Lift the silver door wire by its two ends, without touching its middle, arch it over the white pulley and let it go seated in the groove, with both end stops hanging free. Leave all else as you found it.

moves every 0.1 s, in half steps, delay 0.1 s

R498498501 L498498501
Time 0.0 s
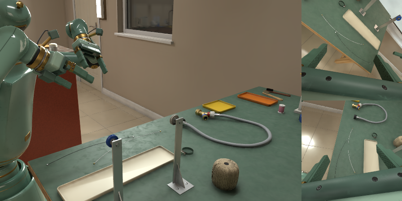C519 R447551444563562547575466443110e395558361 L449553500545568442452463420110e426560590

R498494501 L498494501e495488506
R498482499e489476497 L496482499e488462516
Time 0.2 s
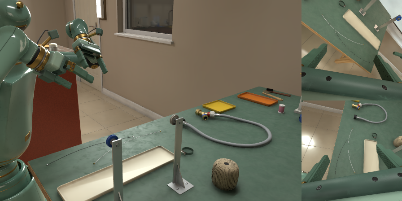C519 R447551444563562547575466443110e395557361 L449552500545568442452463420110e426559590

R496466499499500498500e482460497 L494466500499500498500e478440519
R494454500e487456500 L494454502e474432518
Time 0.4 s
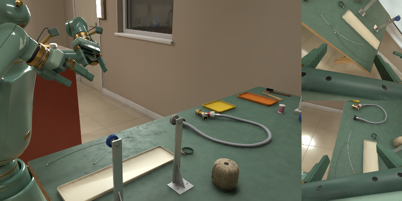C519 R446547444563562547575466443110e394553361 L449549500546567442452463420110e424552592

R494446502e497456505 L496444501e475426514
R498448501e499458504 L500448500e478434509
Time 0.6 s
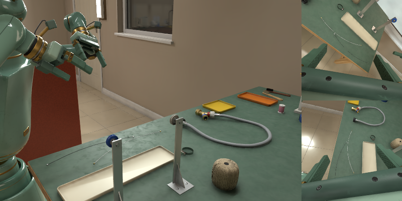C519 R446541444563561547575466444110e393548361 L448543500546567442452463420110e421544594

R500454500e493458504 L500456500e479446506
R500458500e490458503 L498458501e480450504
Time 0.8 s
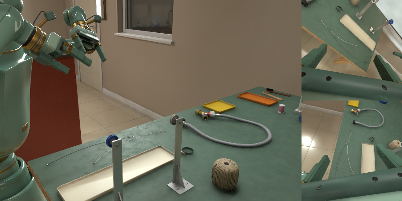C519 R446536444563562547575466444110e393543362 L448538500546567442452463420110e419538594

R498458501e490458501 L498458501e480450504
R500458500e492460502 L500458500e482450503
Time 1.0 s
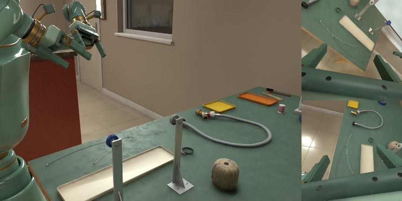C519 R446532444563561547575466444110e392539362 L448533500546567442452463420110e417532595

R500460500e492462502 L500462500e484454503
R500462500e492462502 L500462500e484456501
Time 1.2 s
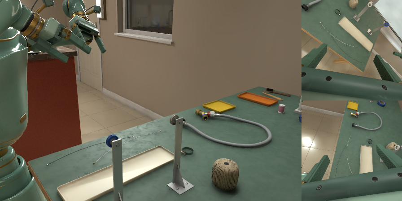C519 R446527444563562547575466444110e391534362 L448529500546567442452463420110e415527595

R500460500e492460502 L501460502e484454501
R500464500e490460501 L500464500e484456503
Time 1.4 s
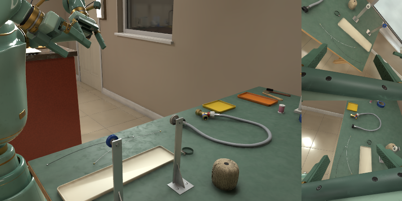C519 R446523444563561547575466443110e390530362 L448524500546567442452463420110e413522595

R502474499e487466500 L502476501501500502500e486464502
R502488499501500502500e489480499 L502488501e490478503
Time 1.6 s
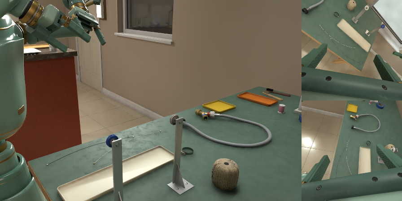C519 R446520444563561547575466444110e389526362 L449522500545567442452463420110e411518595

Le495492504
R500500500 L500500500
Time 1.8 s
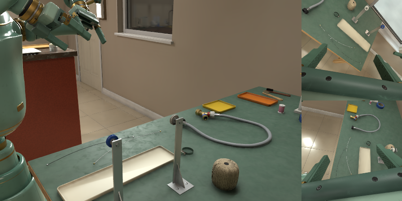C519 R446520444563562547576467444110e388525362 L449522500545568442452463420110e411517596

hold
hold
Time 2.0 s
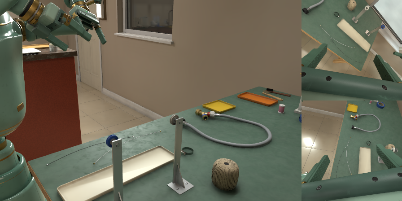C519 R447520444563562547576467443110e388525362 L449522501545568442452463420110e411517596

R510498507510492491460
R520500513520486482460
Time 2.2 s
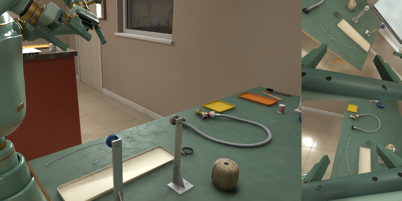C519 R448520445563559550576466444109e387526362 L449522501545568442452463420110e411517596

R525502514525484478460
R523500514524482476467
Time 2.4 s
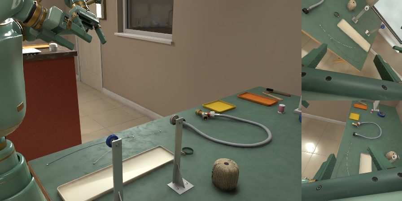C519 R450520446564549559577466446069e383529360 L449522500545568442452463420110e411517596

R523498514524482476500
R523500514525484478500
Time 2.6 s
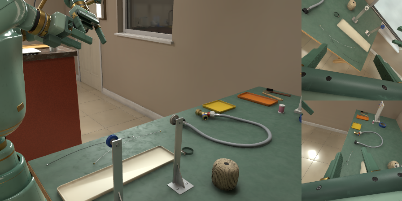C519 R453520448563538568577464448045e379531359 L449522500545568442452463420110e411517596

R523500514525484478500
R520500513525482478500
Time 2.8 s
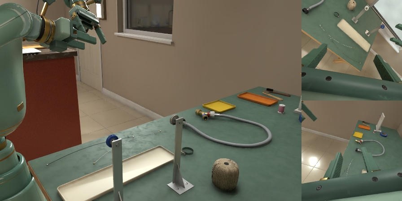C519 R455521450561526574578462450045e377534359 L449522500545568442452463420110e411517596

R520502513525482478500
R522504512525484480500
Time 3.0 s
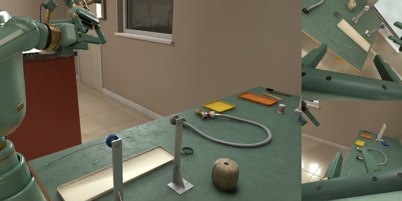C519 R458521451558514581578461451045e378540361 L449522500545568442452463420110e411517596

R524506512528488481500
R529510512529490485500
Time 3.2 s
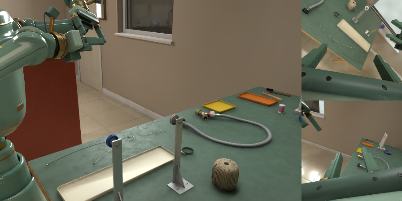C519 R460521452554502584578460451045e379549364 L449522500545568442452463420110e411517596

R536516517533496490500
R540522517534502496500
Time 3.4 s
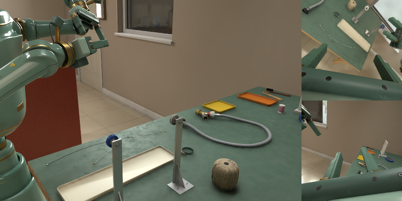C519 R464523454552490585577464448045e382560371 L449522500545568442452463420110e411517596

R543526519535504500500
R545530518536504502500
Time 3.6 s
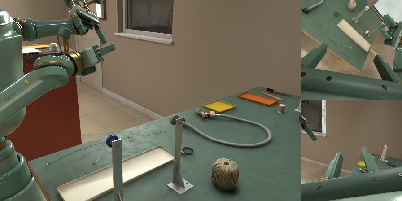C519 R469526456553478582577471442045e383569379 L449522500545568442452463420110e411517596

R545536518533508505500
R547542520529512508500
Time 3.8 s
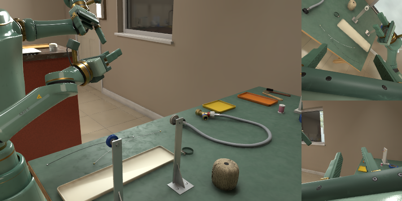C519 R474530457556469577575480437045e384577389 L449522500545568442452463420110e411517596

R550548523523516516500
R553556524517520524500
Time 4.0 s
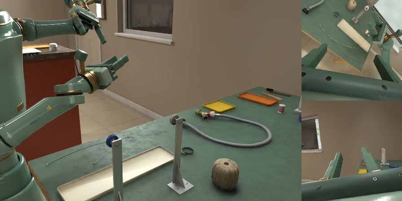C519 R480535460562465571573490432045e385582396 L449522500545568442452463420110e411517596

R553562526514522527500
R550562529512520526500e533466476
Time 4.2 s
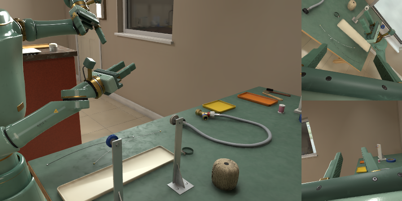C519 R486542463570468564567502426045e386582398 L449522500545568442452463420110e411517596

R541552526507516523500
R534550515502514520500
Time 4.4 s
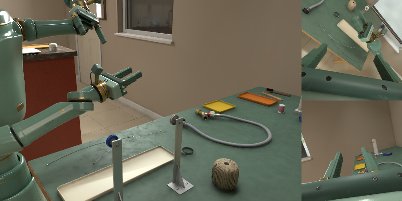C519 R491547467576472559563510423045e392575392 L449522501545568442452463420110e411517596

R533554507496514522500
R535560519491514528500
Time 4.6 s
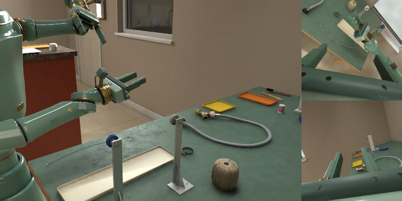C519 R494553468581478555558514420045e397569389 L449522500545568442452463420110e411517596

R537568527488514531500
R535572527485514534500
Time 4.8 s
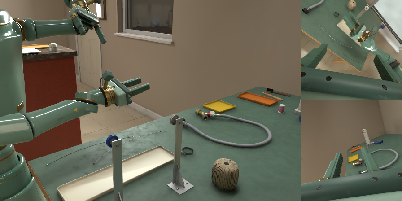C519 R499561471585490551552517416045e403564390 L449522500545568442452463420110e411517596

R532572530485514534500
R530572531485512534500
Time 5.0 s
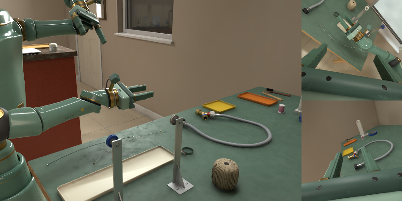C519 R502569475588503547545518413045e408560393 L449522500545568442452463420110e411517596

R528572531484510532500
R524568533482506530500
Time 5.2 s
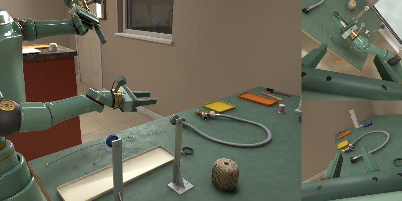C519 R506577478589516543540518410045e413557398 L449522500545568442452463420110e411517596

R520564532478502531500
R519562530475502530500
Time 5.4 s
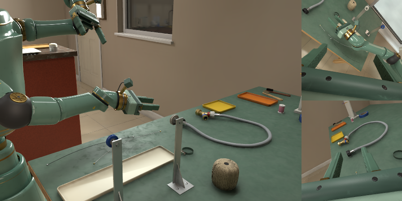C519 R508584482587529540537515408045e418554403 L449522500545568442452463420110e411517596

R519562528475500530500
R515564529477500530500
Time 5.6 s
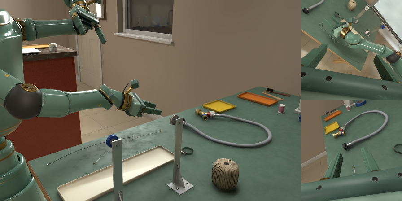C519 R510592485583542537536510407045e422550409 L449522500545568442452463420110e411517596

R515562529477500530500
R515562529475500530500
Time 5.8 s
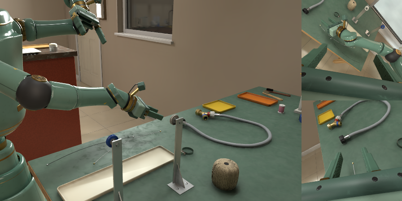C519 R512599488578554533535506407045e426546417 L449522500545568442452463420110e411517596

R512554528478500525500
R505530517487502514500
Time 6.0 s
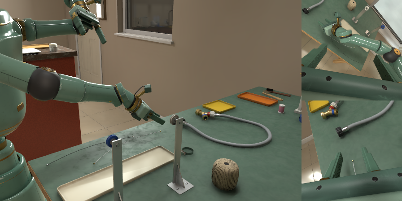C519 R514605491572563528535501406045e428544426 L449522501545568442452463420110e411517596

R499508504
hold
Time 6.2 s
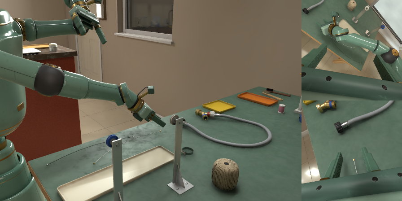C519 R514607492571565526535500406045e428543429 L449522501545568442452463420110e411517596

R498498499501500502500
hold
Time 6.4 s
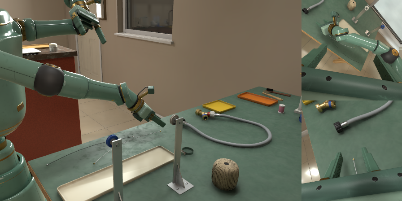C519 R514606491571566526535500406045e428543429 L449522500545568442452463420110e411517596

hold
hold
hold
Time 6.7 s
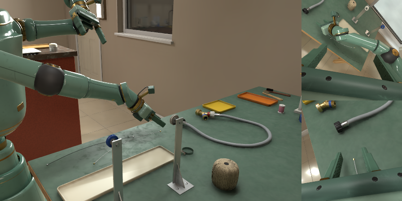C519 R514606492570566526535500406045e428543429 L449522500545568442452463420110e411517596

hold
R498498499
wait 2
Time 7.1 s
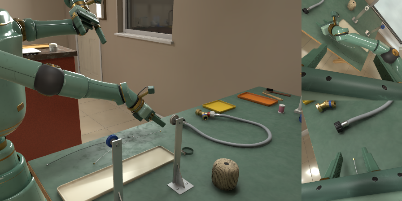C519 R514606491570566526535500406045e428543428 L449522501545568442452463420110e411517596

R500498500500500500473
R500502500
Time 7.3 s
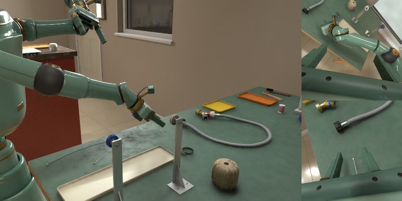C519 R514606491570566526535500406045e428543428 L449522500545568442452463420110e411517596

R500506500499500498500
R500510500499498498500
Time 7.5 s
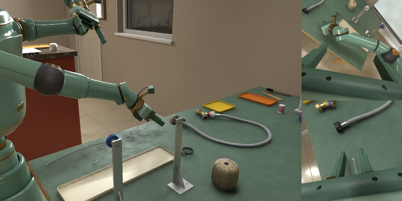C519 R514607491570566526535500406018e428544429 L449522501545568442452463420110e411517596

R499510502
R499510502
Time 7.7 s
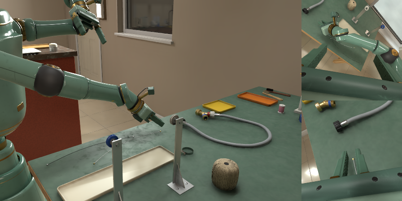C519 R514608491571566526535500406018e428544429 L449522500545568442452463420110e411517596

R500510500501500498500
R500510500
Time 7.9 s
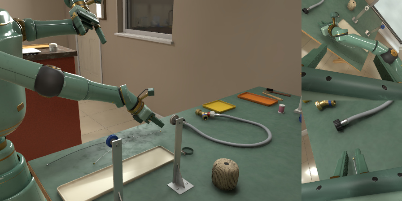C519 R514609492571565527535500406018e428545430 L449522501545568442452463420110e411517596

R501508502
R501508502500498500500
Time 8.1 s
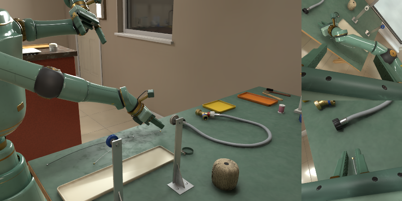C519 R514610492571565527535500406018e427546430 L449522500545568442452463420110e411517596

R500510500499498498500
R498510501
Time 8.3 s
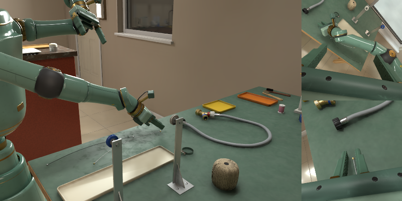C519 R514611492571565527536500407018e427547431 L449522501545568442452463420110e411517596

R501510502
R502510501
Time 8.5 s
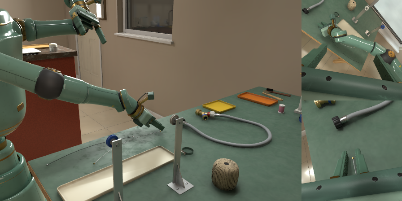C519 R514613492572564528536500407018e427548432 L449522500545568442452463420110e411517596

R501510502
R501508502
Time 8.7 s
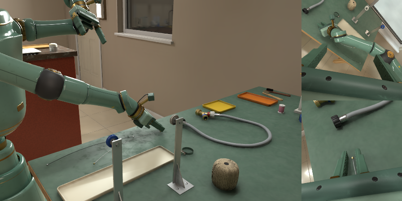C519 R515614492572564528536499407018e427548433 L449522501545568442452463420110e411517596

R501508502
R502510501
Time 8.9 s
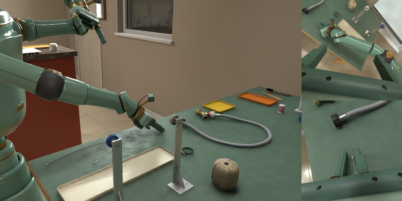C519 R515615493572564528536500407018e426549434 L449522500545568442452463420110e411517596

R502510501
R500500500
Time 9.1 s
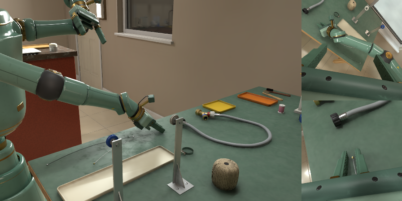C519 R515615493572564528536500407018e426549435 L449521500545567442452463420110e411517596

hold
hold
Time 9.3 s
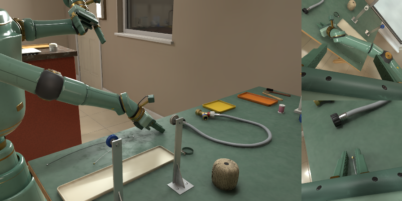C519 R515615493572564528536500407018e426549434 L449522501545568442452463420110e411517596

hold
hold
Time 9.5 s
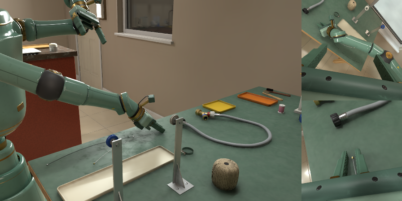C519 R515615493572564528536500407018e426549434 L449522500545568442452463420110e411517596

hold
R498498501500500500482
hold
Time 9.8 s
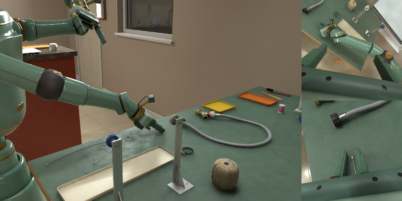C519 R515615493572564528536500407017e426549434 L449522500545568442452463420110e411517596

R499498498
hold
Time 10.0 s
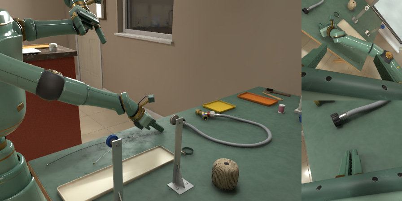C519 R515615493572564528536500407003e426549434 L449522501545568442452463420110e411517596

hold
hold
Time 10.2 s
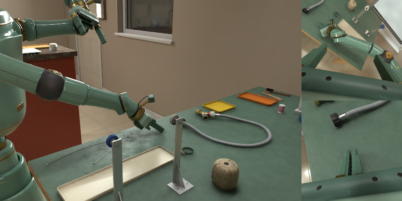C519 R515615492572564528536500407003e426549434 L449522500545568442452463420110e411517596

R488478487
R475456472
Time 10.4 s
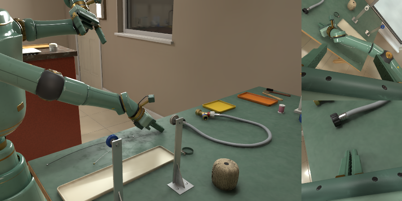C519 R514614492572564527536499407003e427548431 L449522501545568442452463420110e411517596

R465446460501500502500
R459448452
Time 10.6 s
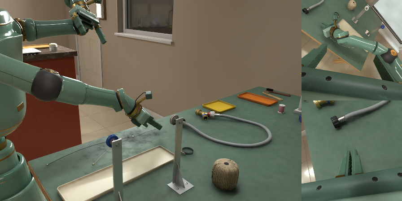C519 R510608487572564527536500407003e427545421 L449522500545568442452463420110e411517596

R450452444
R439454434501500502500
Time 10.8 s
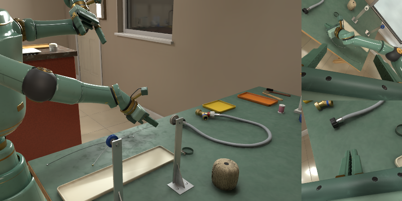C519 R505603481571564527536500407003e426542411 L449522501545567442452463420110e411517596

R430458433498500509500
R422462433494502516500
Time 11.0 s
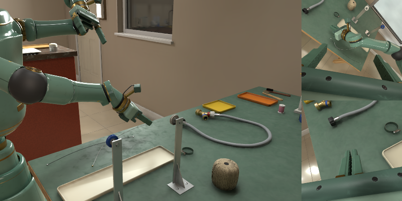C519 R498598474570566527536500407003e423539400 L449522500545568442452463420110e411517596

R418470434492502521500
R416478435492502523500
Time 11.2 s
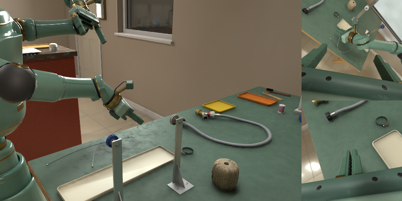C519 R489594466566571525535500406003e419534392 L449522500545567442452463420110e411517596

R417490430492504523500
R418502426492504521500
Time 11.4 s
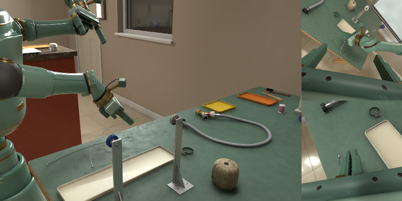C519 R480593459560577522534500406003e415530385 L449522500545568442452463420110e411517596

R420512425492504521500
R424520426494504521500
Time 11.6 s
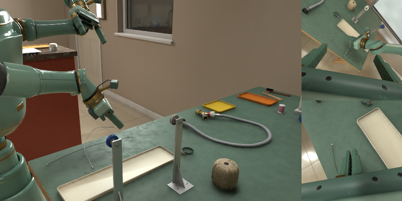C519 R472594451554582519532500405003e410528379 L449522500545568442452463420110e411517596

R437526433494502516500
R452532441497500511500
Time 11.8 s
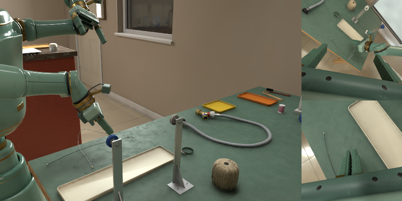C519 R465597444550585517532500405003e405528373 L449522500545568442452463420110e411517596

R464534448
R471536452
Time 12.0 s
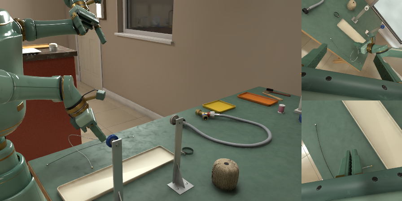C519 R461600438547586516532501405003e400529370 L449522500545568442452463420110e411517596

R476536455
R478534459
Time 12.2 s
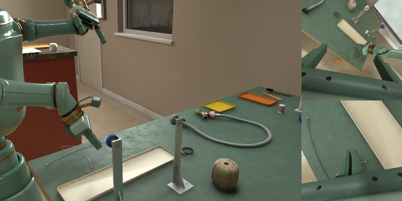C519 R458604433547587516532501405003e396530367 L449522500545568442452463420110e411517596

R486520475
R495506491
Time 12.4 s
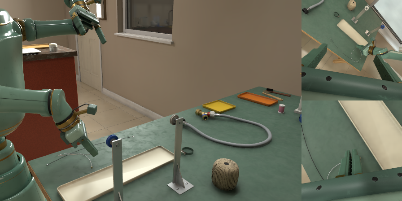C519 R456607430548586517532501405003e393530366 L449522500545568442452463420110e411517596

hold
hold
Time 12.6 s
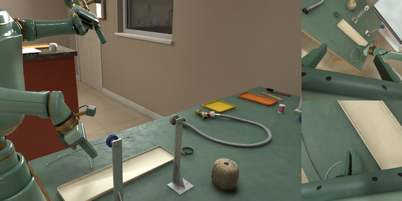C519 R456607430547587516532501405003e393530366 L449522500545568442452463420110e411517596

hold
hold
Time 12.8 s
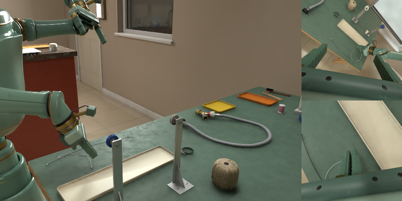C519 R456607430547587516532501405003e393530366 L449522500545568442452463420110e411517596

hold
hold
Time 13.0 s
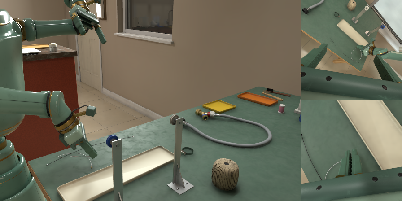C519 R456607430547587516532501405003e393530366 L449522500545568442452463420110e411517596

hold
hold
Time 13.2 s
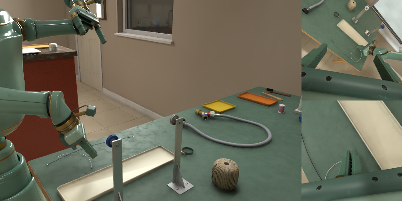C519 R456607430547587516532501405003e393530366 L449522500545568442452463420110e411517596

hold
hold
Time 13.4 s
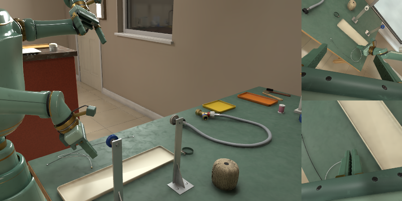C519 R456607430547587516532501405003e393530366 L449522500545568442452463420110e411517596

R501506510500488500500
R502510522500476500500
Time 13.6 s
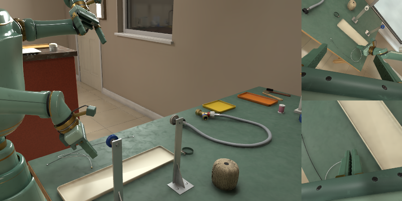C519 R457608430547587518535501406003e394530366 L449522500545568442452463420110e411517596

R501512525500472500500
R501512525499470498500e515496510
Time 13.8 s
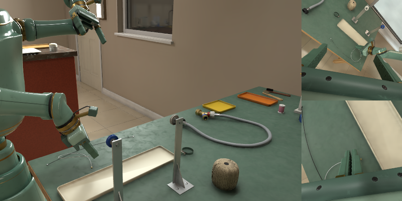C519 R457609433544587523545501411003e395531367 L449522500545568442452463420110e411517596

R502512522500472500500
R502512520500476500500
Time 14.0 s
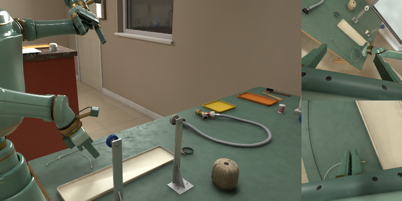C519 R457611436542587527554500416003e397530368 L449521500545568442452463420110e411517596

R501518516500486500500
R501522512
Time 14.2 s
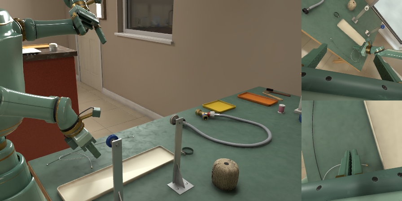C519 R457613438540587530559500419003e398531369 L449522500545568442452463420110e411517596

R500516508
hold
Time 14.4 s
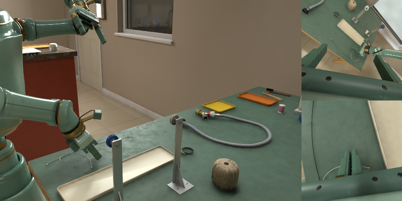C519 R457615439540587530559500420003e399532370 L449522500545568442452463420110e411517596

hold
hold
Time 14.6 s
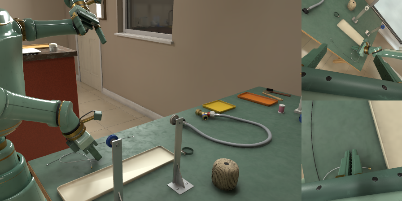C519 R457615439540587530559500419003e399532370 L449522500545568442452463420110e411517596

hold
hold
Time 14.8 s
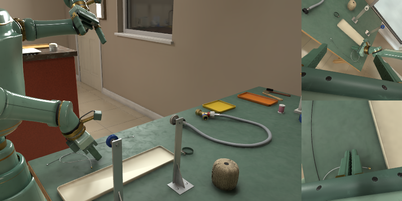C519 R457615439540587530559500419003e399532370 L449522500545568442452463420110e411517596

hold
R500498500500500500512
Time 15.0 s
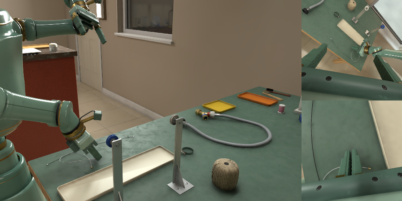C519 R457615439540587530559500419003e399532370 L449522500545568442452463420110e411517596

hold
hold
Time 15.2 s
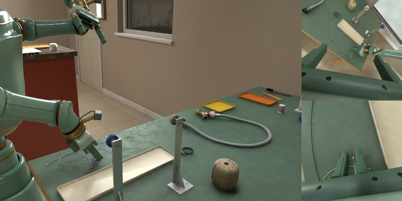C519 R458615439540587530559500419015e399532370 L449522500545568442452463420110e411517596

hold
hold
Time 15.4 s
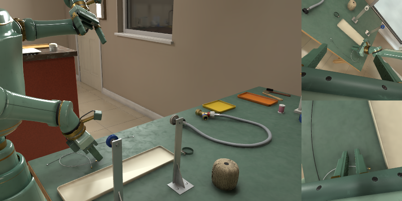C519 R458615439540587530559500419015e399532370 L449522500545568442452463420110e411517596

hold
hold
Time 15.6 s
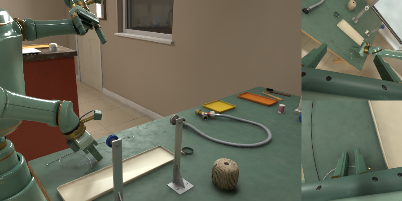C519 R458615439540587530559500419015e399532370 L449522500545568442452463420110e411517596

hold
R498498501498498501512
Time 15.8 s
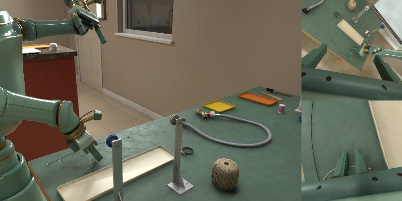C519 R458615439540587530559500419015e399532370 L449522500545568442452463420110e411517596

R496492499491488505500
R493486498484478511500
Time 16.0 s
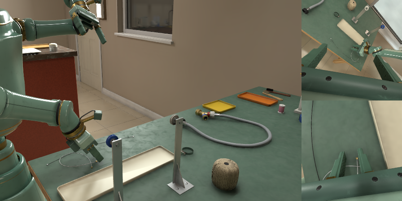C519 R457614438538588529562499422027e400531370 L449522500545568442452463420110e411517596

R491486496481472514500
R490492495481472514500
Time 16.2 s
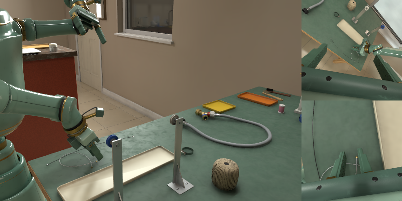C519 R456613438530592526570497429027e402528372 L449522500545568442452463420110e411517596

R490496493481472514500
R490498493481472514500
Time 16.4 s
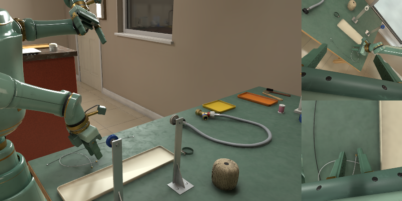C519 R455612437523595523577496437027e404526373 L449522500545568442452463420110e411517596

R490500493481472514500
R489500491479474514500
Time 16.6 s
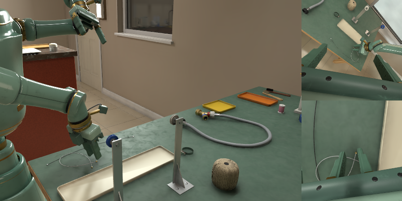C519 R454612436516597518584496446027e407525375 L449522500545568442452463420110e411517596

R489498491479474514500
R489498491481472514500
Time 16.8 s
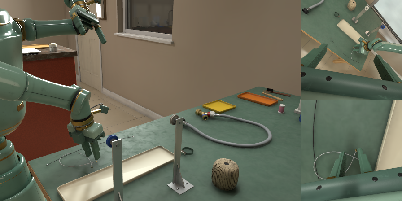C519 R453612435509599512589497455027e409524378 L449522500545568442452463420110e411517596

R489500491481472514500
R489500491481476512500e516510518
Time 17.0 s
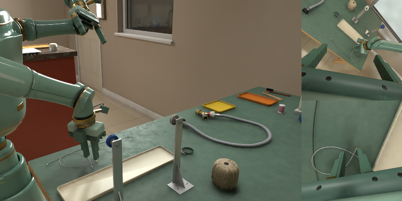C519 R452612434503600505594499465027e412523380 L449522500545568442452463420110e411517596

R494500493488486508500e507518508
hold
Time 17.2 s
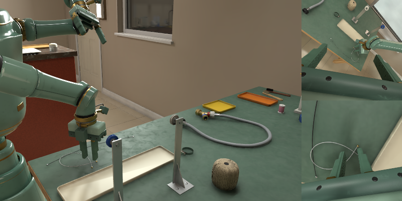C519 R451612433500600500596500471027e412525381 L449522501545568442452463420110e411517596

hold
hold
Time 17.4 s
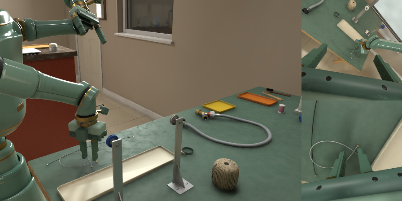C519 R451613433500600500596500471027e412525381 L449522500545568442452463420110e411517596

hold
R499502498
R499506496
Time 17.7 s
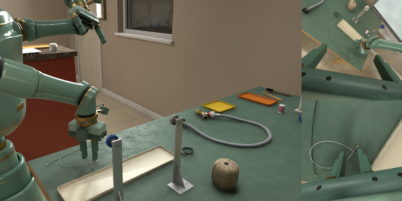C519 R451613433500600500596500471027e412525381 L449522500545568442452463420110e411517596

R501510496500502500500
R501510496500504500500
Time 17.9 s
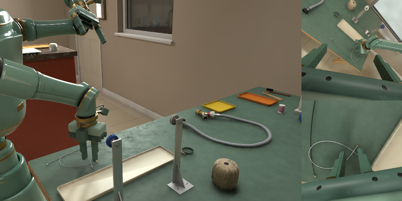C519 R451614433500600500596500470027e412526381 L449522500545568442452463420110e411517596

R501510496500504500500
R501510496
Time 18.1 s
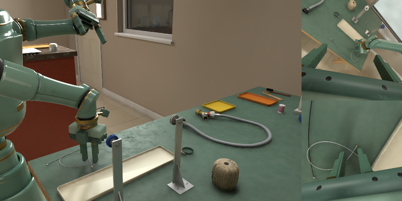C519 R452615432500600500595500469027e412526381 L449522500545568442452463420110e411517596

R499510498500502500500
R499508498
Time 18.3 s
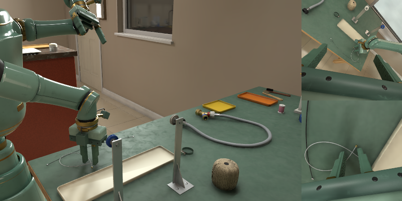C519 R452616432500600500595500468027e412527381 L449522500545568442452463420110e411517596

R499508498
R499510498
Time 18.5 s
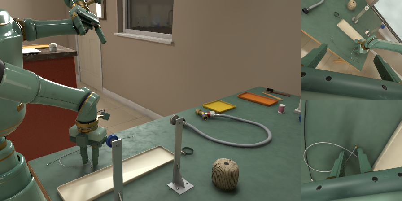C519 R452617432500600500595500468028e412527381 L449521500545568442452463420110e411517596

R500500500
hold
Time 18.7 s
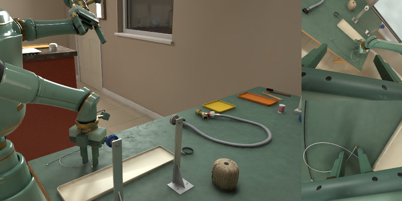C519 R452617432499600500595501468027e413527381 L449522501545568442452463420110e411517596

hold
hold
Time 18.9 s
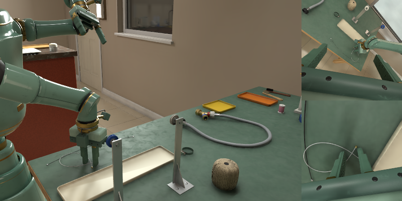C519 R452617432500600500595500468027e413527381 L449522500545568442452463420110e411517596

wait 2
R498500501500500500472
hold
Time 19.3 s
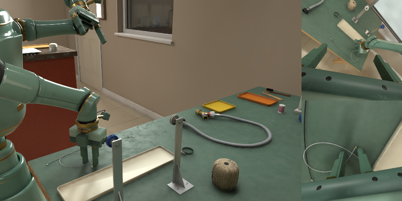C519 R452617432499600500595501468014e413527381 L449522500545568442452463420110e411517596

hold
hold
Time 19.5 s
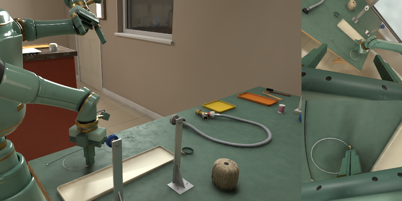C519 R452617432499600500595501468000e413527381 L449522500545568442452463420110e411517596

hold
hold
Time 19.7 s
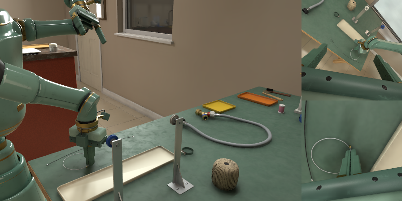C519 R452617432499600500595501468000e413527381 L449522500545568442452463420110e411517596

hold
R500472500501504496500
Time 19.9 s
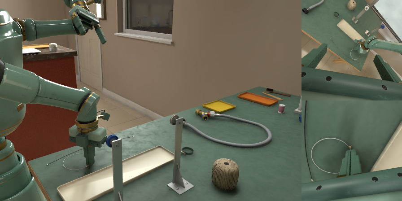C519 R452617432499600500595501468000e413527381 L449522500545568442452463420110e411517596

R502446499500510494500
R500434500500512494500
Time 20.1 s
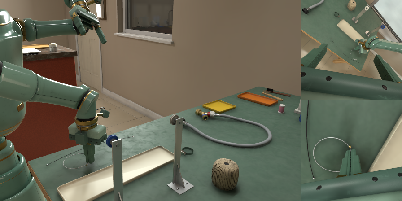C519 R452611432502600500594498465000e411525379 L449522500545568442452463420110e411517596

R500434500502512491500
R502426501501516489500
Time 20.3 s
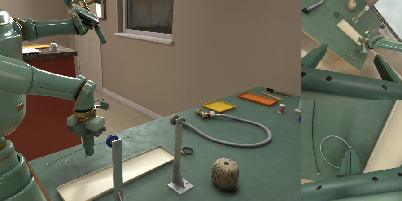C519 R452604432506600501592495461000e409521377 L449522500545568442452463420110e411517596

R504420499500520487500
R516418499502524485500
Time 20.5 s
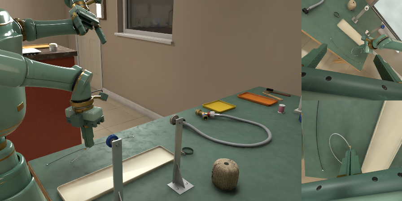C519 R453595432511599500588491454000e407518375 L449522500545568442452463420110e411517596

R531422499504528484500e493460498
R553434497502528485500
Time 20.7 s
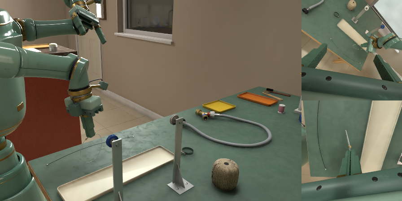C519 R456587431517599500582486445000e406513375 L449521500545568442452463420110e411517596

R575444493501528483500
R587448491501528481500
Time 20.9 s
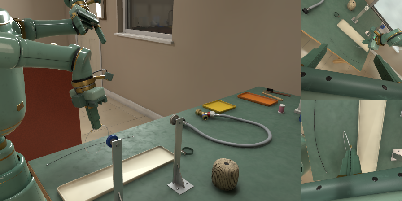C519 R464581431523597498575482436000e407511376 L449522500545568442452463420110e411517596

R589448491501526481500
R590446493501526483500
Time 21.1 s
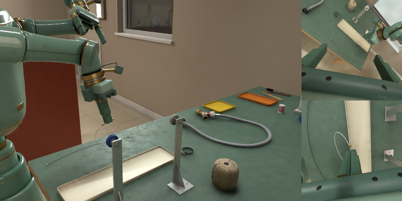C519 R474575430529596496567477429000e410509379 L449522500545568442452463420110e411517596

R590446493503526482500
R590448488501524483500
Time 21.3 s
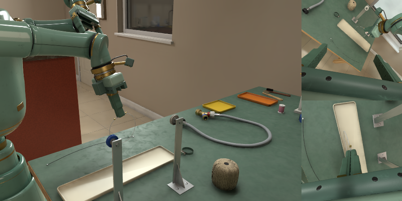C519 R484570429534594494558474422000e413507383 L449522500545568442452463420110e411517596

R587452485501524481500e528484540
R573464479501526481500
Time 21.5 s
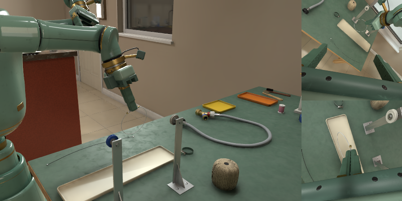C519 R493564427539592491549471417000e416506387 L449522500545568442452463420110e411517596

R559476472501524483500
R546486466501522483500
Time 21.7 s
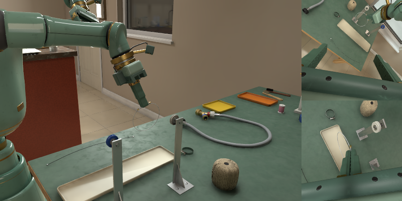C519 R500562425543589488539469413000e417505389 L449522501545568442452463420110e411517596

R536492460501524483500
R534496459501524483500
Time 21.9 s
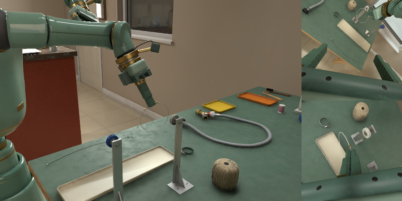C519 R504561420547587484529468410000e418506390 L449522500545568442452463420110e411517596

R531498462500520485500
R518500476500512492500
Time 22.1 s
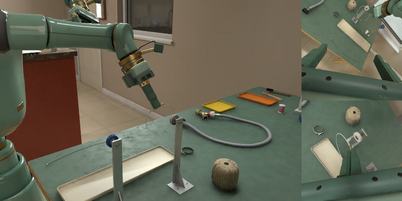C519 R508561416551584481520467408000e418507390 L449522500545568442452463420110e411517596

hold
hold
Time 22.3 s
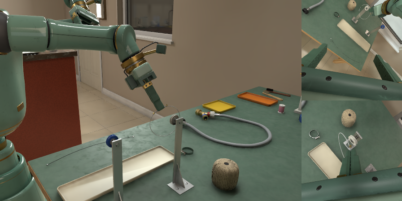C519 R509561415551584480518467407000e418507390 L449522500545568442452463420110e411517596

hold
hold
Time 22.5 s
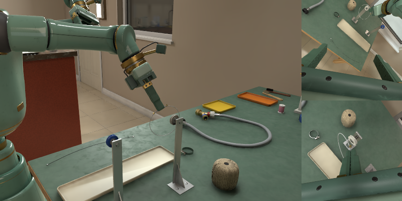C519 R509561415551583480518467407000e418507390 L449522500545568442452463420110e411517596

hold
hold
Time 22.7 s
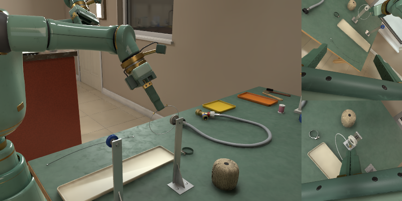C519 R509561415551583480518466407000e418507390 L449522500545568442452463420110e411517596

hold
hold
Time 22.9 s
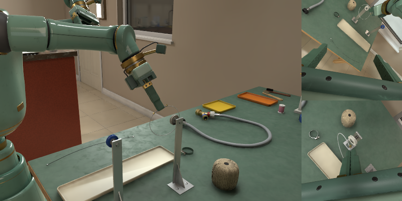C519 R509561415551583480518466407000e418507390 L449522500545568442452463420110e411517596

hold
hold
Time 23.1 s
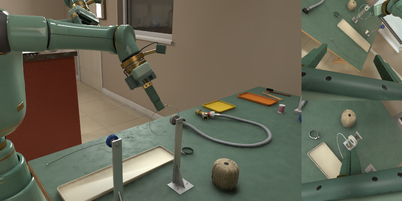C519 R509561415551583480518466407000e418507390 L449522500545568442452463420110e411517596

hold
hold
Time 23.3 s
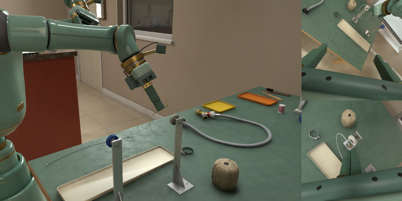C519 R509561415551583480518466407000e418507390 L449522500545568442452463420110e411517596

hold
hold
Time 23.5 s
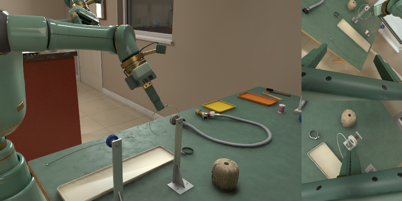C519 R509561415551583480518466407000e418507390 L449522500545568442452463420110e411517596

hold
hold
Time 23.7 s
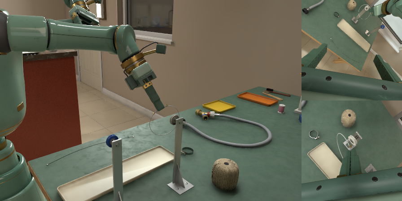C519 R509561415551583480518466407000e418507390 L449522500545568442452463420110e411517596

hold
R499498498
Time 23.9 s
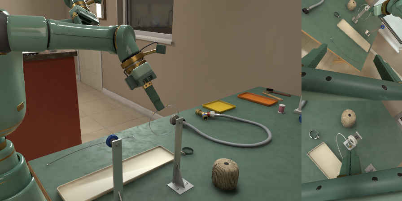C519 R509561415551583480518466407000e418507390 L449522500545568442452463420110e411517596

R507500488500490500500
R512504478499480498500
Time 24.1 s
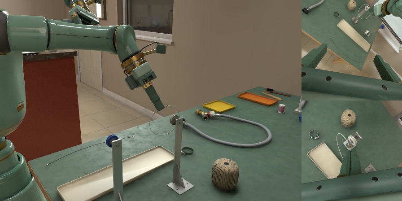C519 R510561414552583481521466408000e418508389 L449522501545568442452463420110e411517596

R513508473499478498500
R510510476501480498500
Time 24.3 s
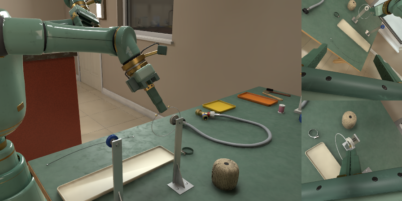C519 R511562411554583485528466410000e417509387 L449522500545568442452463420110e411517596

R505514482500490494500
R499520490502498491500
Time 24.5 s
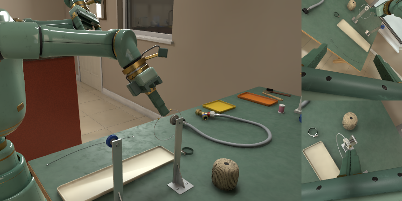C519 R512563409556582488532466412000e416511385 L449522500545568442452463420110e411517596

R496522493502502487500
R494522493502504485500e484508480
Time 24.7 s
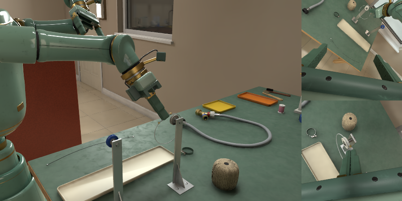C519 R512566409559580489530465411000e414513383 L449522501545568442452463420110e411517596

R491520492503506476500
R490516493506506469500
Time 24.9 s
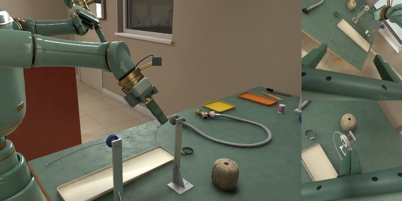C519 R511568408566575488525464410000e412514381 L449521500545568442452463420110e411517596

R487518491507506467500
R489518491507508467500
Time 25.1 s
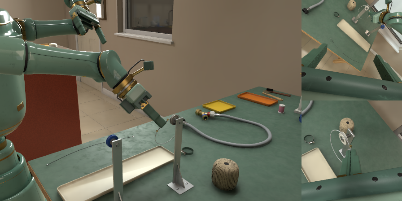C519 R509570407574566488518464409000e408517377 L449522500545568442452463420110e411517596

R490518493507510467500
R490516493507510467500
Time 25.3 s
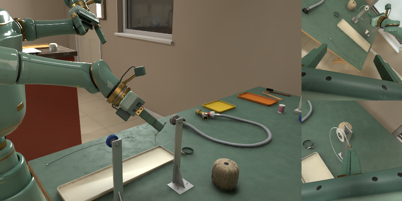C519 R508572406581557487510465407000e406521374 L449522500545568442452463420110e411517596

R489516491509510466500
R489514491509508468500
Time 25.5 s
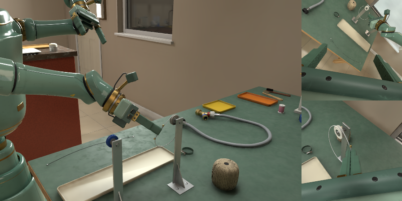C519 R507574405587547486502467406000e404525373 L449522500545568442452463420110e411517596

R492508494505506480500
R498500499502502491500
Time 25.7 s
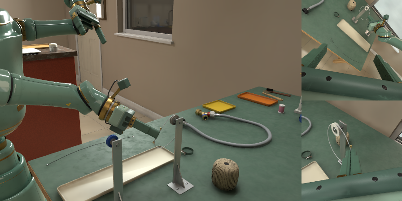C519 R506575404590540485497469405000e402528372 L449522500545568442452463420110e411517596

hold
hold
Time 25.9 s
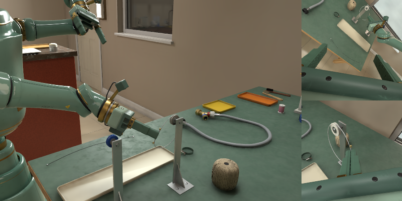C519 R506575405591539485497470405000e402528372 L449522501545568442452463420110e411517596

hold
R501508502505508488500
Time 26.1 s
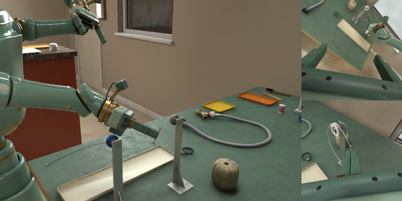C519 R506575405591539485497470405000e402528372 L449522500545568442452463420110e411517596

R501514502510516476500
R501518504514518471500
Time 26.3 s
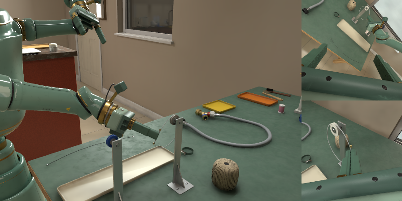C519 R507577405593532481489474404000e403532373 L449522500545568442452463420110e411517596

R502516501514518471500
R501516502514518471500
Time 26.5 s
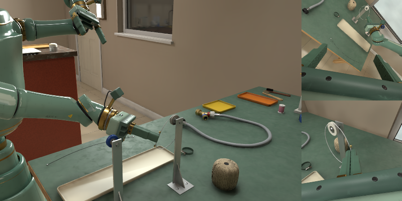C519 R507579405594523476480481404000e404537375 L449522500545568442452463420110e411517596

R501516502514518471500
R501516504514518471500
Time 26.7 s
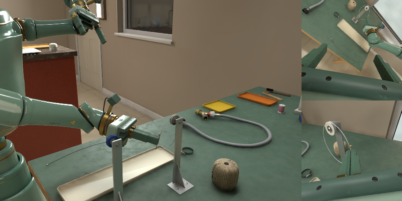C519 R507580405594515471472489405000e405542378 L449522500545568442452463420110e411517596

R503514503515518473500e516540535
R504516505520516475500e516536535
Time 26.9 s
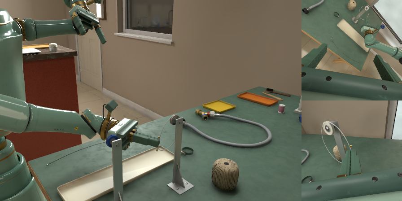C519 R508582406593507465465498406000e407547382 L449522500545568442452463420110e411517596

R506518505525514478500
R506518505527514480500
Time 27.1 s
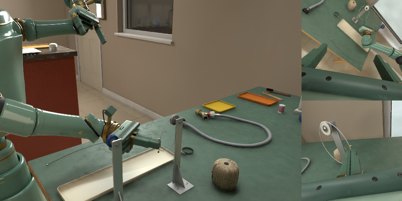C519 R508584406592503461461510409000e409550385 L449522500545568442452463420110e411517596

R508516506528514481500
R510516507528514481500
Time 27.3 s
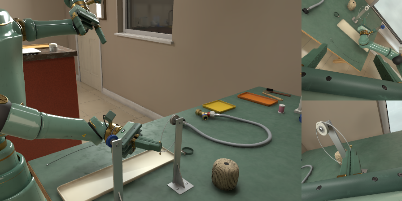C519 R509586407590501456457523413000e410554389 L449522500545568442452463420110e411517596

R512514507527514480500
R513514509527512480500
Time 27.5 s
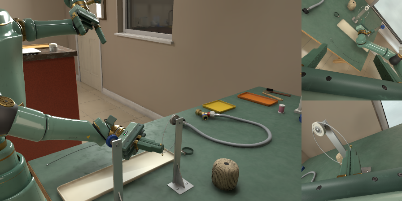C519 R511588407587499451455535418000e411558394 L449522500545568442452463420110e411517596

R514514511528512481500
R514512511528514481500
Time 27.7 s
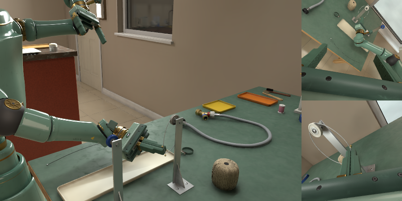C519 R513589408585498447454547425000e412560399 L449522500545568442452463420110e411517596

R516510512528514481500
R517508514528514481500
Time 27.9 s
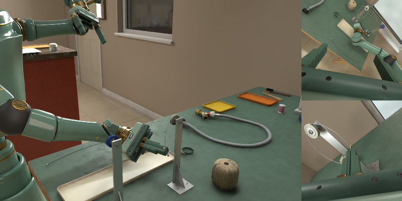C519 R515591410582498442454558433000e414562406 L449522500545568442452463420110e411517596

R517508516528514481500
R519508515525514480500
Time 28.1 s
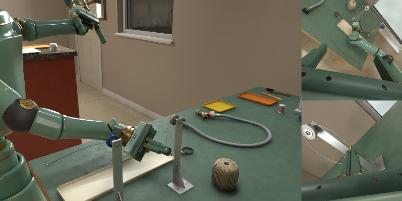C519 R517592411578498438455568442000e416563413 L449522500545568442452463420110e411517596

R517506514524512483500
R509504510516508489500
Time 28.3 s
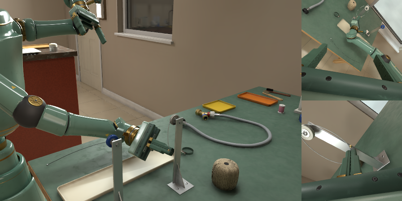C519 R519593413575499434458576451000e418563421 L449522501545568442452463420110e411517596

hold
R500498500502500499500
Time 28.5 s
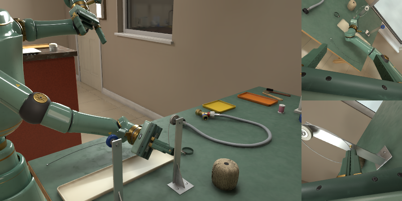C519 R519593413574499433458578453000e418563423 L449522501545568442452463420110e411517596

hold
hold
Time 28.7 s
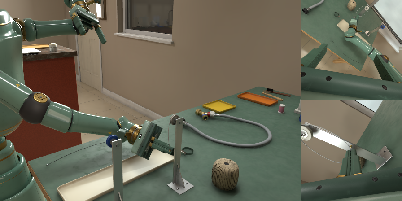C519 R519593413574499433458578453000e418563423 L449522500545568442452463420110e411517596

R498498501500500500540
R498498501500500500540
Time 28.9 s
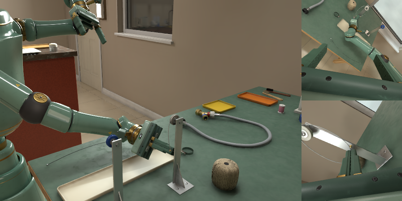C519 R519593413574499433458578453000e418563423 L449522501545568442452463420110e411517596

R499500498500500500540
R500500500500500500536
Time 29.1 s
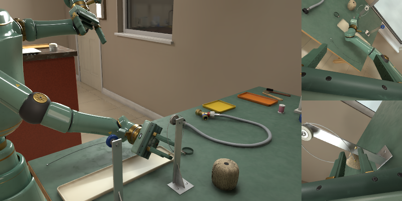C519 R519593413574499433458578454040e418563423 L449522500545568442452463420110e411517596

hold
R498498501
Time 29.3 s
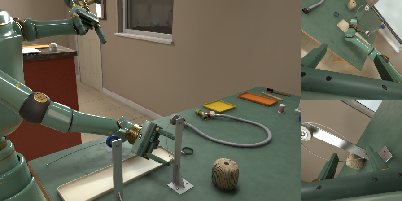C519 R519593413574499433458578454065e418563423 L449522500545568442452463420110e411517596

R497498497
R489498491
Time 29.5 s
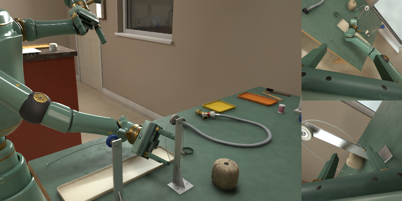C519 R519593413574500433458578454065e418563422 L449522501545568442452463420110e411517596

R479498485
R476498482
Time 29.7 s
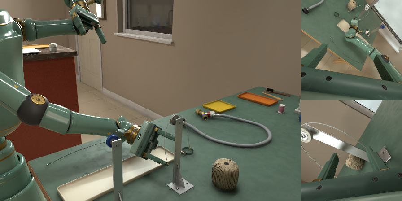C519 R517593412574500433458578454065e417564418 L449522501545568442452463420110e411517596

R476498482
R476496482
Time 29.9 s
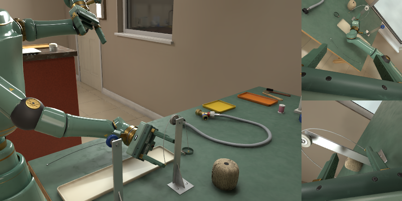C519 R515592410574500433458578454065e415565414 L449522500545568442452463420110e411517596

R476496482e487500462
R475496480
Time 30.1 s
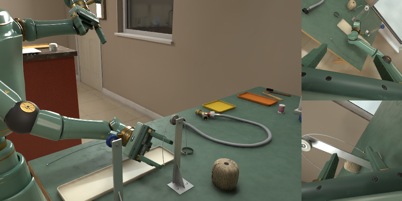C519 R512592408574500433458578454065e413565410 L449522500545568442452463420110e411517596

R475498484
R470498505
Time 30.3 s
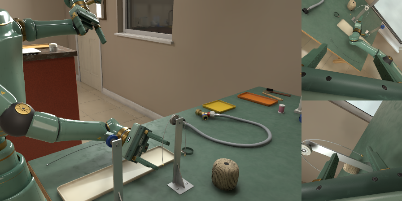C519 R509592406574500433458578454065e412566406 L449522500545568442452463420110e411517596

R464494527498500501500
R463490538497498505500
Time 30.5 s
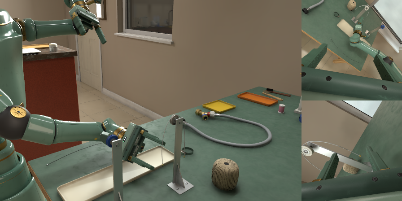C519 R505592408574500433458578453065e410567405 L449522500545568442452463420110e411517596

R467486543495498510500
R469480542490496517500
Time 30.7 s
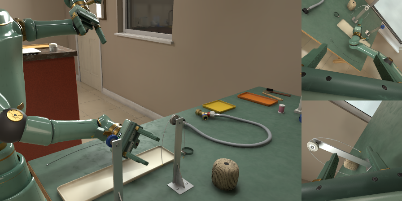C519 R502590413575501434456575451065e408569404 L449522500545568442452463420110e411517596

R471476542488496524500
R470474540488496529500
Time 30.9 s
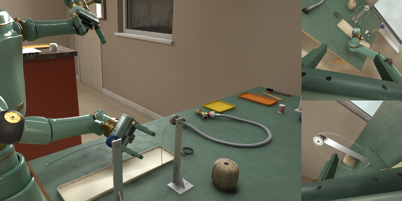C519 R498588418576506435450569448065e407569403 L449522500545568442452463420110e411517596

R473474537488494529500
R483482522493496519500
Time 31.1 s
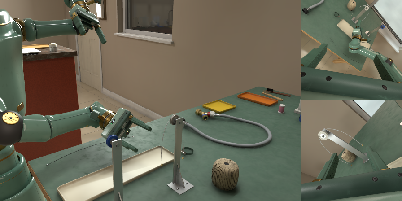C519 R495585422577511437444561443065e407569402 L449522500545568442452463420110e411517596

hold
hold
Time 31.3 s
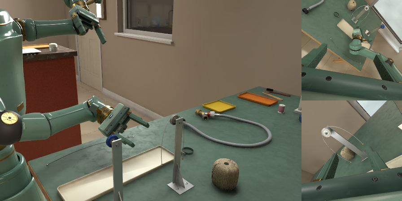C519 R494584422576513437443559443065e407569402 L449522500545568442452463420110e411517596

hold
hold
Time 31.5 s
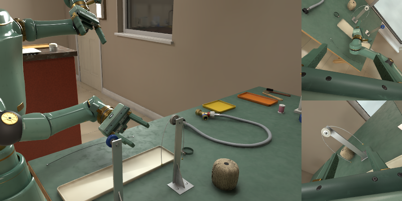C519 R495584422576513437443559443065e407569402 L449522500545568442452463420110e411517596

hold
hold
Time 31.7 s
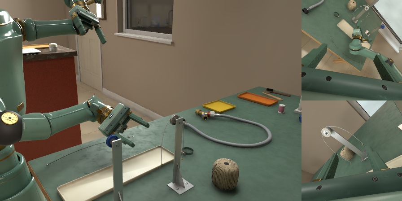C519 R495584422576513437443559443065e407569402 L449522500545568442452463420110e411517596

hold
hold
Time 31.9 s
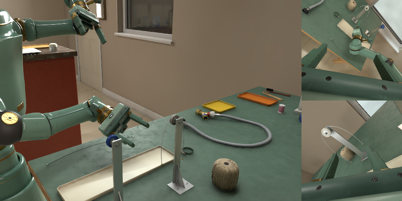C519 R495584422576513437443559443065e407569402 L449522500545568442452463420110e411517596

hold
hold
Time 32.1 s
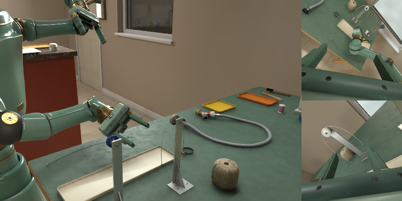C519 R495584422576513437443559443065e407569402 L449522500545568442452463420110e411517596

done
